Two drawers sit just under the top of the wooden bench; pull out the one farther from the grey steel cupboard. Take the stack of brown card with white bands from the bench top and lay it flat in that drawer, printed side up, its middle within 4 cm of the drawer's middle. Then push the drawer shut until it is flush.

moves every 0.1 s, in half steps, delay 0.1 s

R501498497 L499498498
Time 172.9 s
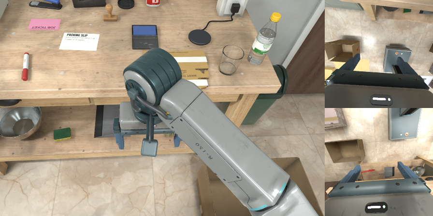C554 R504626317500600500400500492110e566605261 L303655343500600500600500508110e284544274

R501494497e500496500 L499494498
R499484498e500484500 L499484498e501486502
R499468498e499466498 L501470497e501470502
R498452497e498444494 L499452496e500456500
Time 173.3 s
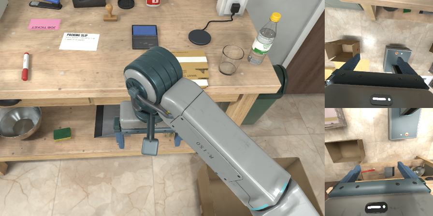C554 R504624317500600500400500492110e566602260 L303653343500600500600500508110e284542274

R498438497e493412478 L499440496e503446498
R499434496e488400472 L499432498e502442496
R501436497e490410478 L499436498e503444498
R499442498e496432491 L499442498e503446501
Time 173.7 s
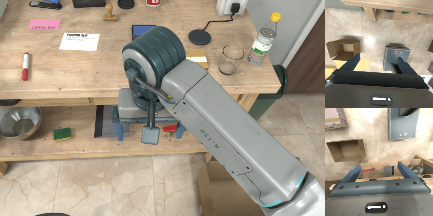C554 R504615317500600500400500492110e565591257 L303644343500600500600500508110e284535274

R499446498e500444500 L499446498e501448502
R499446498e501448502 L500448500e499448503
R499444498e499444498 L499446498e501446502
R499442498e499442498 L499444498e501446502
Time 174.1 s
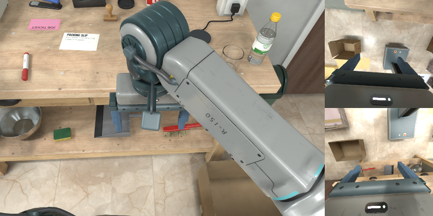C554 R504605317500600500400500492110e564578256 L303633343500600500600500508110e284524274

R499444496e501446502 L498444497e501446502
R499446496e502452503 L498446497e501448502
R499448498e502454503 L499448498e499448503
R499454498e507478522 L501454497e497450507
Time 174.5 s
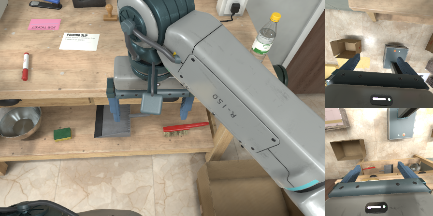C554 R504597317500600500400500492110e564572256 L303625343500600500600500508110e284517273

R499466498e512504533 L501466497e497460509
Re509516528
hold
hold
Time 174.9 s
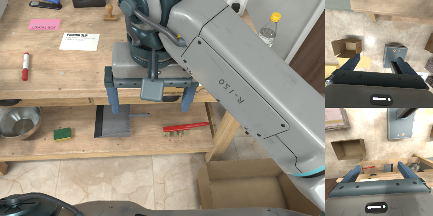C554 R504592317500600500400500492110e566570260 L303620343500600500600500508110e284510274

hold
L498496497
hold
R501498497500500500460
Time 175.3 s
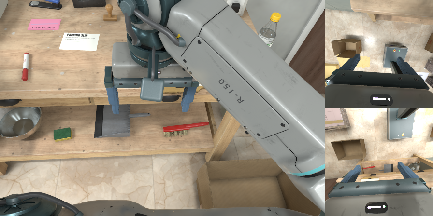C554 R504592317500600500400500492110e566570261 L303620343500600500600500508110e284510274

R499506506493504504460
R494516513484512513460
R491532526471520524500
R487546538460528537500
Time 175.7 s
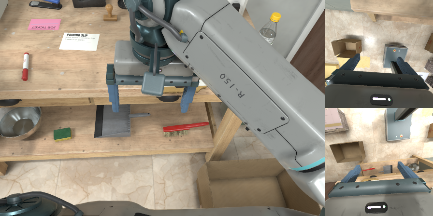C554 R503594318496600494400496496100e566569261 L303620343500600500600500508110e284509275

R487556545451532542460
R487562549451536545473
R488562547451538545500e500576543
R487562545451538545500
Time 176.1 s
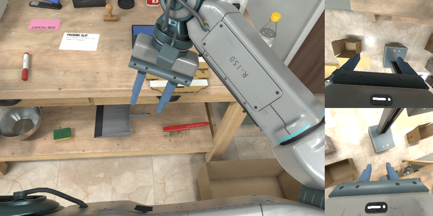C554 R501603327469591471405474519043e567578270 L303620344500600500600500508110e284509275

R492562542451538545500e496590527
R492562542451538545500e495594518
R495562542452538544500e493588507
R496564541454538546500
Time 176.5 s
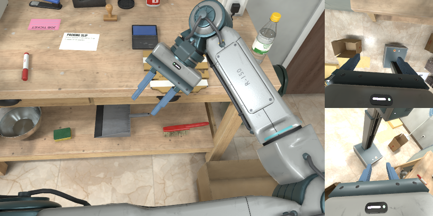C554 R500614334439567458422460549043e566595275 L303620343500600500600500508110e284510274

R499564542454538546500
R501566540454538546500
R502566539454540546500
R505566540454540546500
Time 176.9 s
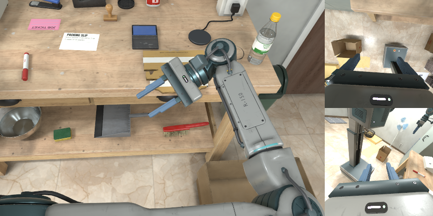C554 R500626342415535460448460575043e563612276 L303620343500600500600500508110e284509274

R509566542452538547500
R510568544452538547500
R512570547452538547500
R513572549452538547500
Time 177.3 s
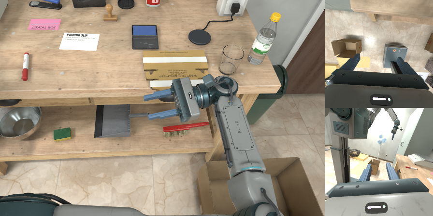C554 R501637350403500476477474594043e557631273 L304620343500600500600500508110e284509274

R516572552452536547500
R517576551453536548500
R520578554453536548500
R523580557453536548500
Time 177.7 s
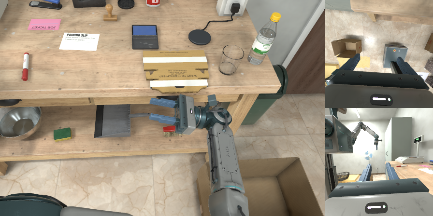C554 R504650359405469502502499600043e548648270 L303620343500600500600500508110e284509274

R526582560451534549500
R528586560451534549500
R528590563451532549500
R531592564451532549500
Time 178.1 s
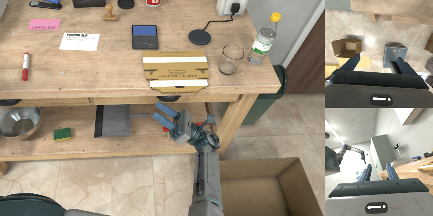C554 R509665369421448532518530594043e536662268 L303620343500600500600500508110e284509274

R533594567452532551500
R534598569451532552500
R533600571452532554500
R535602573452530554500
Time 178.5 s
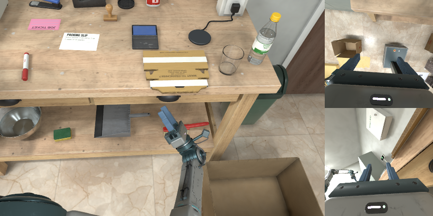C554 R515682381446441560520560577043e524672270 L303620343500600500600500508110e284509274

R536604575452530554500
R535606578454530553500
R533600574456528549500
R528588568461524546500
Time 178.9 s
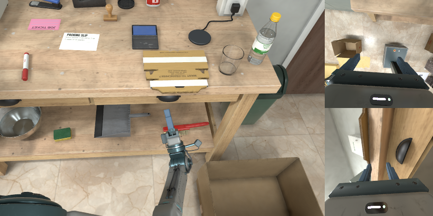C554 R521700393477448582508583555043e512678275 L303620343500600500600500508110e284509274

R520562547472518533500
R509532525
hold
hold
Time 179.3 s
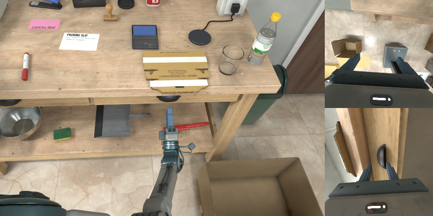C554 R524711401493459591497591541043e505680281 L303620343500600500600500508110e284509274

hold
hold
R502498499
hold
R503492515
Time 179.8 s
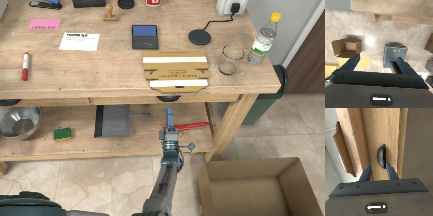C554 R524711401494459591497591541043e505680281 L303620343500600500600500508110e284509274

R501482538
R501476555
R498474559
R498478547
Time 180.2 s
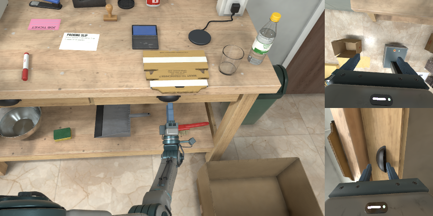C554 R524708407494459591497591541043e505679286 L303620343500600500600500508110e284509274

R498482533
R498488516
hold
hold
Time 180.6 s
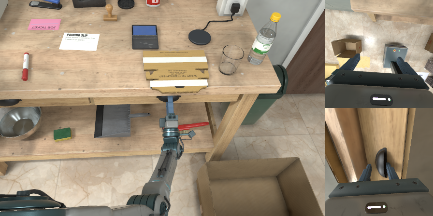C554 R524706413494459591497591541043e504678292 L303620343500600500600500508110e284509274

R499498498500500500460
R500498500500500500460
R500496500500500500460
R501496497
R501496497500500500465
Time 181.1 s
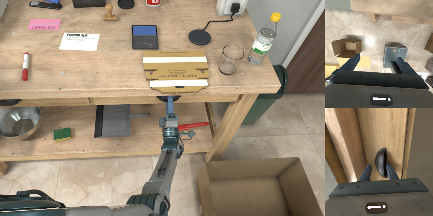C554 R524706413494459591497591541035e504678292 L303620343500600500600500508110e284509274

hold
hold
R501498487
R502496474
R504496449
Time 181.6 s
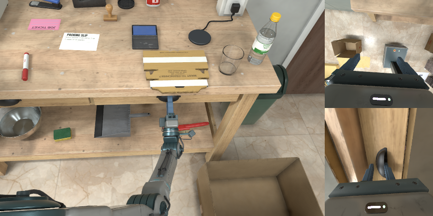C554 R524706413494459591497591541030e504678292 L303620344500600500600500508110e284509274

R505496422
R508496386
R510496356 L498494487
R513496342 L499494488
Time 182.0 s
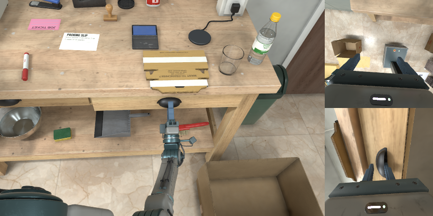C554 R525706403494459591497591541030e507680281 L303621344500600499600500508110e284509274

R513498340
R512498345
R511498348
R511500348
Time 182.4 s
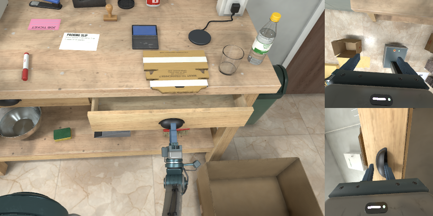C554 R527706378494459591497591541030e514678257 L303620344500600500600500508110e284509274

R511500344
R512500342
R512500342
R510500364
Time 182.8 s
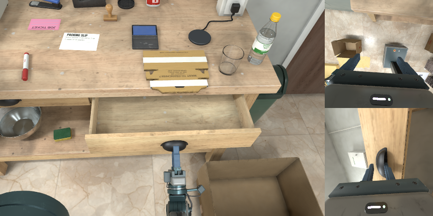C554 R528706354494459591497591541030e520671237 L303620344500600500600500508110e284509274

R506500395
R504500435
hold
hold
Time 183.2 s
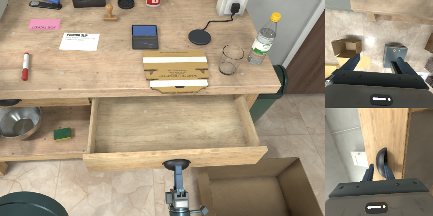C554 R530706338494459591497591541030e523665225 L303620343500600500600500508110e284509274

hold
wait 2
R500500493
R499500496497498499513
hold
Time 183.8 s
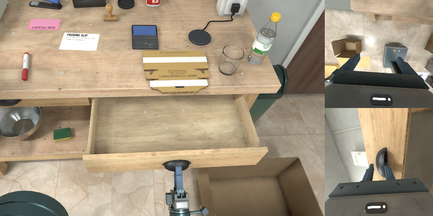C554 R530706338494458591497591541030e524664225 L303620344500600500600500508110e284509275

hold
hold
hold
hold
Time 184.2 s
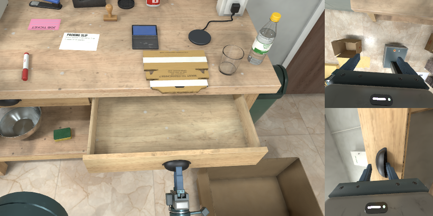C554 R530706337494459591497591541043e524664225 L303620343500600500600500508110e284509275

R499498496
R502504484500500500500
R502510467
R504514449
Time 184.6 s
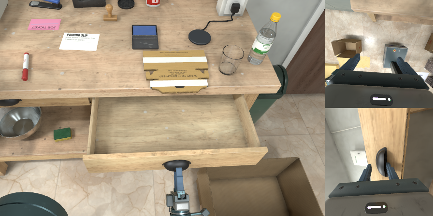C554 R530706336493460591497591540043e524664224 L303620343500600500600500508110e284509275

R497512437498498501500
R454498439494486506500
R404482446489470512500
R363464461483458518500
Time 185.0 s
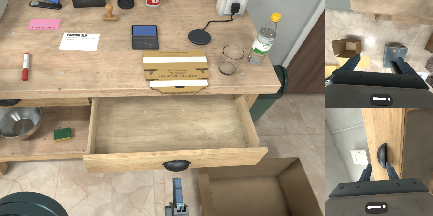C554 R527708327490461592494592538043e523662219 L303620343500600500600500508110e284509275

R347452473482454519500
R344442486482454519500
R345436498481456518500
R350430509480458516500
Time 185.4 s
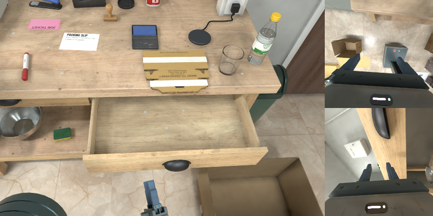C554 R501700323471469590475594524043e522656209 L303620343500600500600500508110e284509275

R355424520478460514500
R364418534476466511500
R376414549474472508500
R400418574469486501500
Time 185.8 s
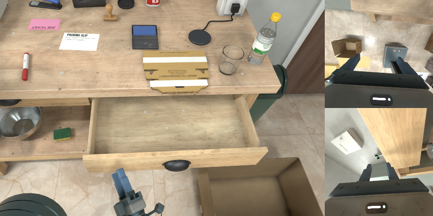C554 R477688327455477586463593505043e521653205 L303620343500600500600500508110e284509275

R428428594465498495500
R462448588470506491500
R490470567479510490500
R507486546487512492500
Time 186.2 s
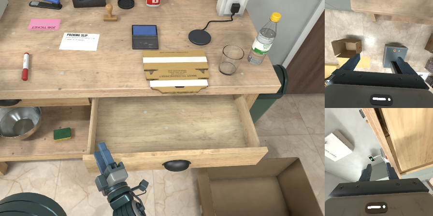C554 R466677341452494588465593488043e521657209 L303620343500600500600500508110e284509275

R513492537490512492500
R512490535490512492500
R509492535490510492500
R506494534489508491500
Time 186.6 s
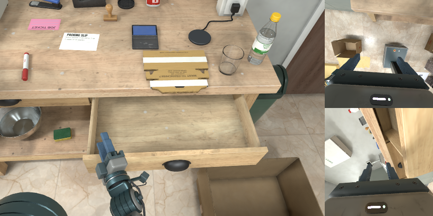C554 R467676347459502591469594484043e522660214 L303620343500600500600500508110e284509275

R522494550487516487500
R551492584482532481500
R585490612481550475500
R613488619483558471500
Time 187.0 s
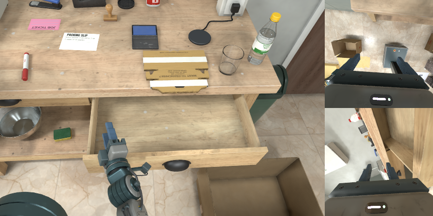C554 R472676358470513594475594479043e522663220 L303620343500600500600500508110e284509275

R629488606488560472500
R644486589497558471500
R654484575505556472500
R660482563513552472500
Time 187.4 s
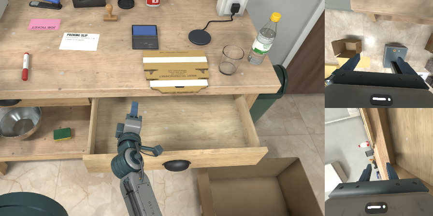C554 R494674376505521598484597480043e523670237 L303620344500600500600500508110e284509275

R655480552517544474500
R640482543518538476500
R609486530514528481500
R565492514509516489500
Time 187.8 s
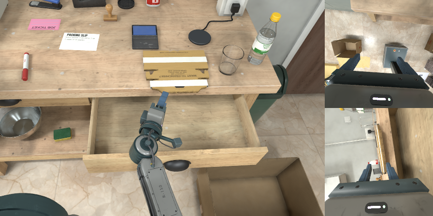C554 R519671385532509594495600492043e529667247 L303620343500600500600500508110e284509274

R527496504
hold
hold
hold
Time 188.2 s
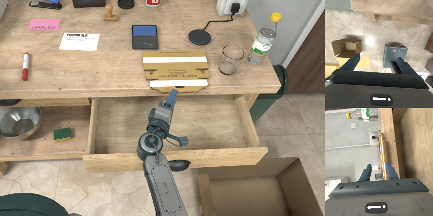C554 R524670387536505593498600495043e530667249 L303620343500600500600500508110e284509274

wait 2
R501498497
hold
R501496497
R501496497
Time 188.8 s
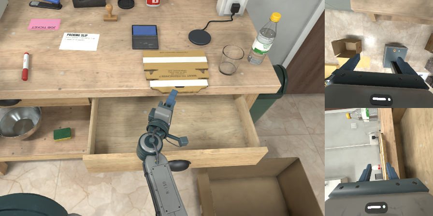C554 R524670387536506593498600495043e530667249 L303620343500600500600500508110e284509275

hold
hold
R513512516
R527526533
R535534549
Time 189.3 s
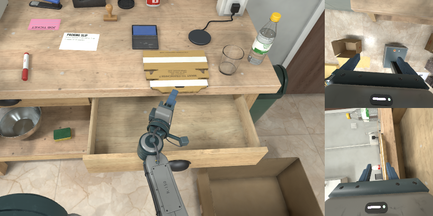C554 R525671388536506593498600495043e530667249 L303620343500600500600500508110e284509275

R531532554
R518524553
R507514550
R500504539
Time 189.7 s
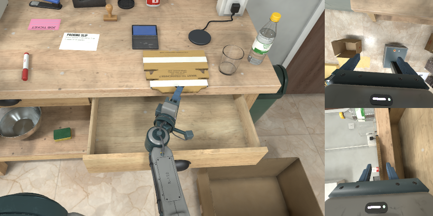C554 R530677397536505593498600495043e527670256 L303620344500600500600500508110e284509275

R498498526
hold
hold
hold
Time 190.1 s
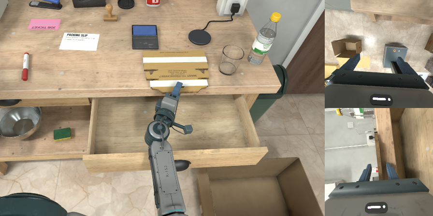C554 R530677402536506593498600495043e523673261 L303620343500600500600500508110e284509274

R501498497500500500460
R501498497500500500460
R499498498500500500460
R499498498500500500460
hold
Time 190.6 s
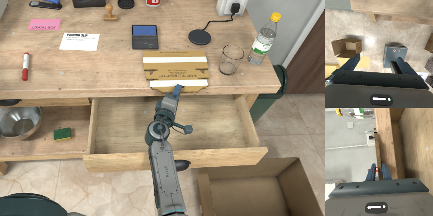C554 R530677401536506593498600495011e523673261 L303620343500600500600500508110e284509274

hold
R501498497
R501490494501500502500
R502480489503500501500
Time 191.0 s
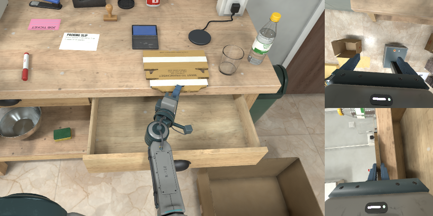C554 R530677402536504593499600496010e523673261 L303620343500600500600500508110e284509274

R502474474504500499500
R503470464506500498500
R500472468
hold
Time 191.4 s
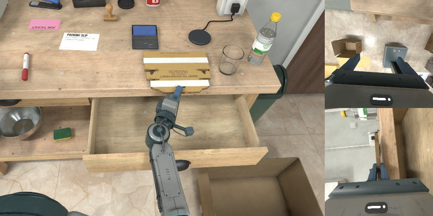C554 R531674398536503593499600497010e526671258 L303620344500600500600500508110e284509274

hold
R498492501504500499500
R498494501
R499494498507500500500
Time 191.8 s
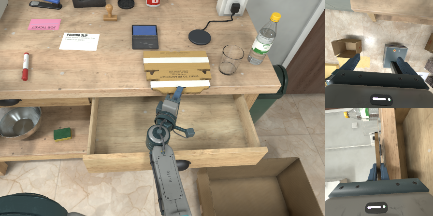C554 R531673397536502593500600498010e528669257 L303620344500600500600500508110e284509274

hold
hold
hold
hold
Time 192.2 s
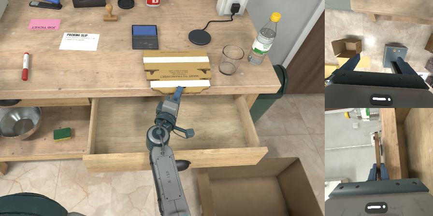C554 R531673397536500593500600500010e527670257 L303620343500600500600500508110e284509274

hold
R499492498
R499490498
hold
hold
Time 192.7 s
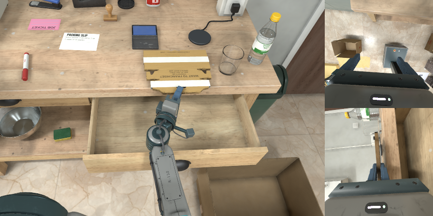C554 R531673397536500593500600500010e527670257 L303620344500600500600500508110e284509274

hold
R499490455502502499500
R499486412500502500500
R499484376497500499500
R499482366
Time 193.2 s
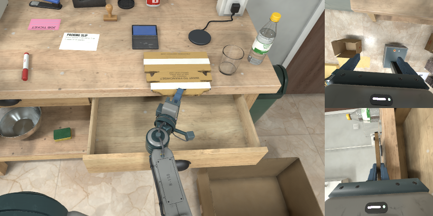C554 R531672391537501593500600499010e531666252 L303620344500600500600500508110e284509274

R499484366499500498500
R500486367497500499500
R500486370497500499500
R499488376494500499500
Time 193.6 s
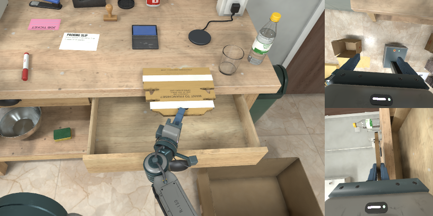C554 R531670369537504593500600496010e546647238 L303620343500600500600500508110e284509274

R496498397489500498500
R494508427482500498500
R495522465472500497500
R494534494466500496500
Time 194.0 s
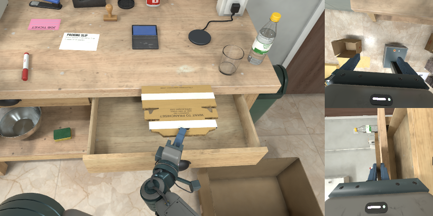C554 R530670351537510592501599489010e559621238 L303620343500600500600500508110e284509275

R493540522464500497500
R492540542469500497500
R489536563474500498500
R487532581482500498500
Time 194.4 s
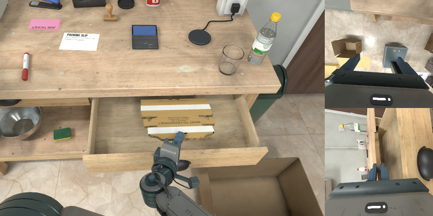C554 R529677353538530588502594467010e560621241 L303620344500600500600500508110e284509275

R485530597484500498500
R485530604487498499500
R485532607487498499500
R486532601487498499500
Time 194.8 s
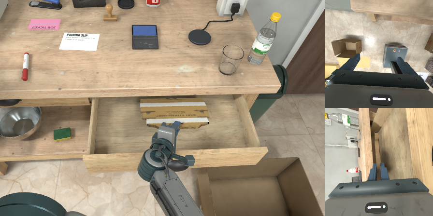C554 R528684367538541583503589455010e546648242 L304620343500600500600500508110e284509275

R489530570
R493526536496500501536
R496518508
R499506498
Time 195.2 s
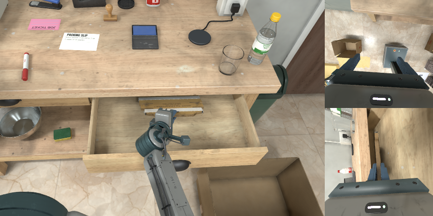C554 R526690381538547580504585448010e532665251 L303620344500600500600500508110e284509274

hold
hold
hold
R501500497499500498512
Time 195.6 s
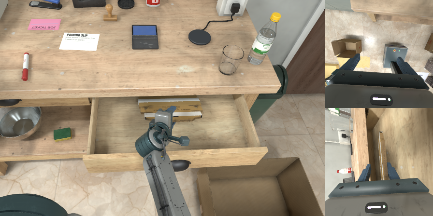C554 R526691381538547580504586448046e531666251 L303620343500600500600500508110e284509274

R502516496487500499500
R502532492474500498509
R502548492467500498500
R499554491464500497508
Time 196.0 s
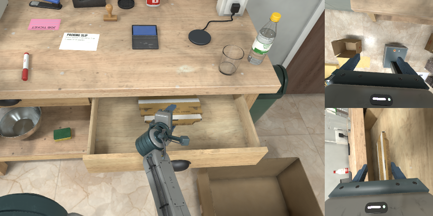C554 R526694381538551577504582443068e530667252 L303620343500600500600500508110e284509275

R498556494464500497500
R498556494466500496504
R499548498470500498500
R499540496474500498500
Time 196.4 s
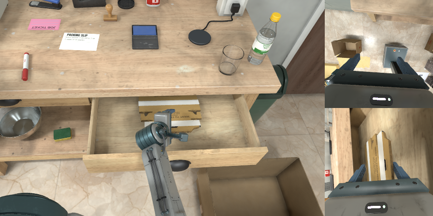C554 R526703380539565565506569428080e525671256 L303620343500600500600500508110e284509275

R500528493473500499500
R500518486470500498500
R501508480467500498500
R502502477470500498500
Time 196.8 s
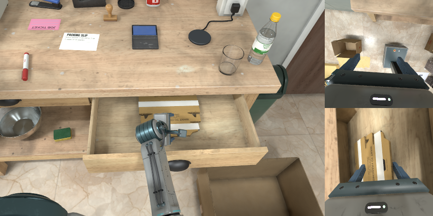C554 R526710379540575553506556417080e521674261 L303620343500600500600500508110e284509274

R501500483479500497500
hold
R499498496
hold
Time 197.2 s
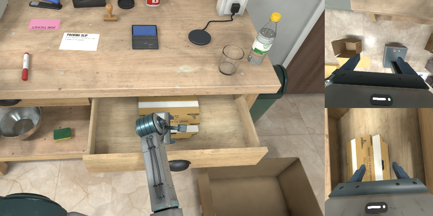C554 R526711376541581543507544410080e520675264 L303620343500600500600500508110e284509274

hold
hold
hold
R502500499
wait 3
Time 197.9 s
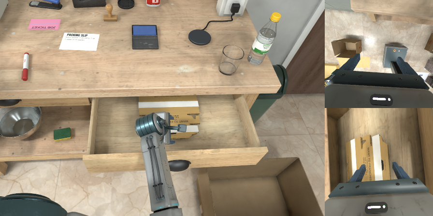C554 R526711376541581542507543410080e520675264 L303620343500600500600500508110e284509274

R496474498509502499460
R489446495519504497460
R480406485533508492460
R473380470545508489500
R470372448554508488500
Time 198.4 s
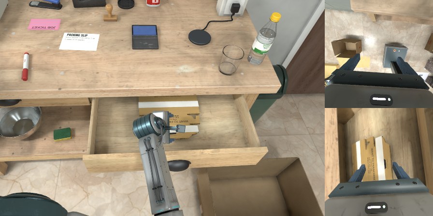C554 R525704376543576548506551414080e522674262 L303620344500600500600500508110e284509274

R469378425560508489460
R470404402561506490460
R471430382560504493460
R474466371557502495500
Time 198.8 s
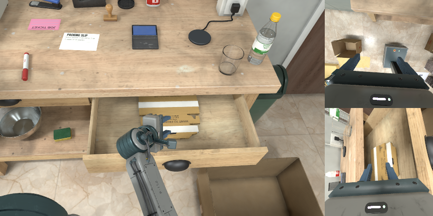C554 R520684365550554568507576435034e528668246 L303620343500600500600500508110e284509274

R476496367553500500500
R476532374548496507500
R474558390543492510500
R473584420537488516500
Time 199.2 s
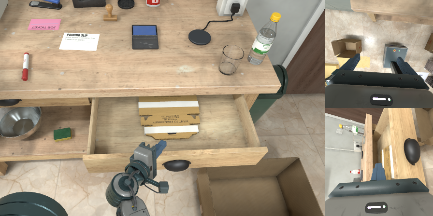C554 R516681344551530581506592462000e525659218 L303620343500600500600500508110e284509275

R471600450532484519500
R470602484525482519500
R472592509519484518500
R480564531512488511500
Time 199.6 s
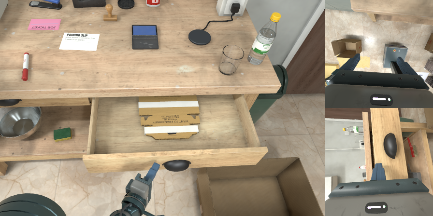C554 R511696333542517589499598482000e511659202 L303620343500600500600500508110e284509275

R487536545
R493514555 L501498497
R495504564
R494500588
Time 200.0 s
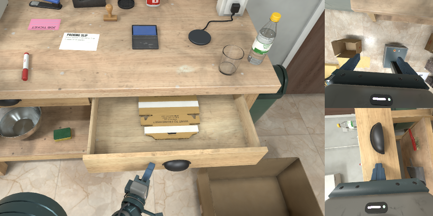C554 R508705339537514592495599487000e505666206 L303620343500600500600500508110e284509275

R493500611
R492500628
R492500631
R490500629
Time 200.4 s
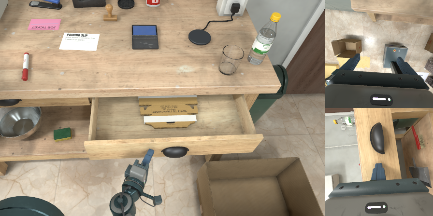C554 R507705354537514592495599487000e501674218 L303620342500600500600500508110e284509275

R491500626
R493500625
R493500625
R493500625
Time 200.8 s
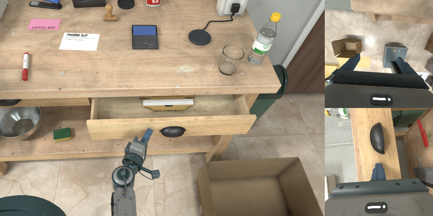C554 R505705375537514592495599487000e496683236 L303620343500600500600500508110e284509275

R492500628
R492500628
R493500623
R494500603
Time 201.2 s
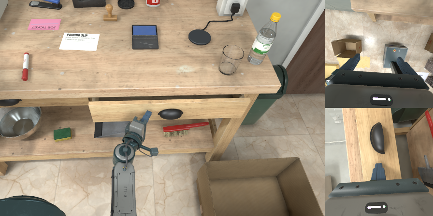C554 R504705395537514592496599487000e491688255 L303620343500600500600500508110e284509275

R496500580
R497500557
R499500542
R500500536
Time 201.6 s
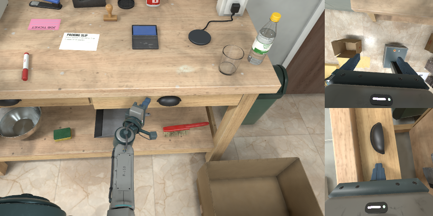C554 R502705409537514592496599487000e487688269 L303620343500600500600500508110e284509275

R500500532
R501500526
R501500519
hold
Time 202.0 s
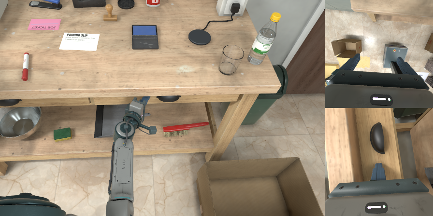C554 R502705414537514592495599487000e486688274 L303620343500600500600500508110e284509275

hold
R502500518
hold
hold
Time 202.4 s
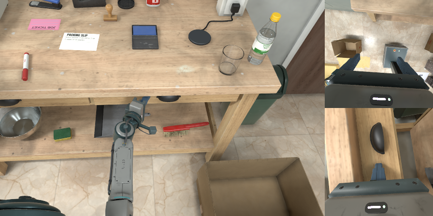C554 R502705414537514592495599487000e485688275 L303620343500600500600500508110e284509275

hold
R504500492
R505500465
R508500422498500501500
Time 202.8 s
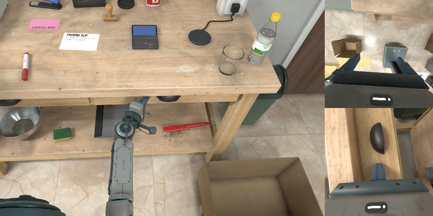C554 R502705414537514592495599487000e485688274 L303620343500600500600500508110e284509275

R511496384500500500540
R512494362501500502540
R514494359503500501540
R511498372500500500540
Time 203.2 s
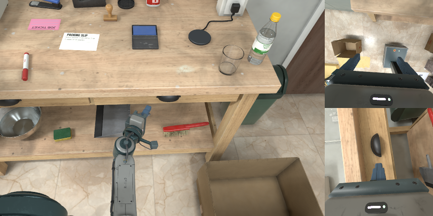C554 R504705396537514592495599487000e490688259 L303620343500600500600500508110e284509274

R510500392500500500540
R506498433500500500540
R502498467500500500540
R501496490500500500540
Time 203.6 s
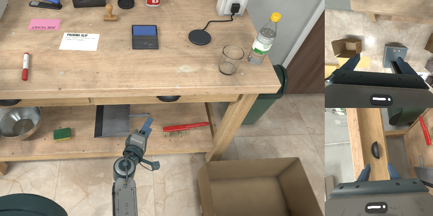C554 R505706379536514592495599487060e495684240 L303620343500600500600500508110e284509275

R501498497500500500539
hold
hold
hold
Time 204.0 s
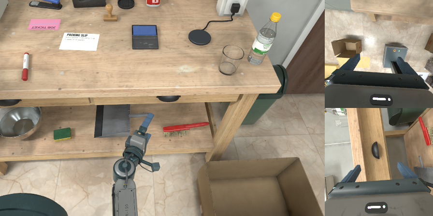C554 R505706378536515592495599487110e496684239 L303620343500600500600500508110e284509275

hold
hold
hold
hold
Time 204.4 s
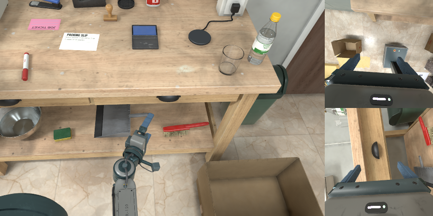C554 R505706379536515592495599487110e496684239 L303620343500600500600500508110e284509275

hold
hold
hold
hold
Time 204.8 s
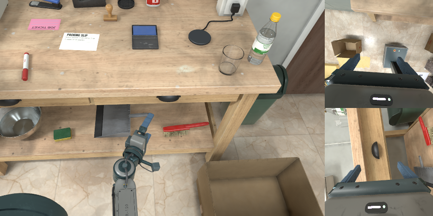C554 R505706379536515592495599487110e496684239 L303620343500600500600500508110e284509275

done
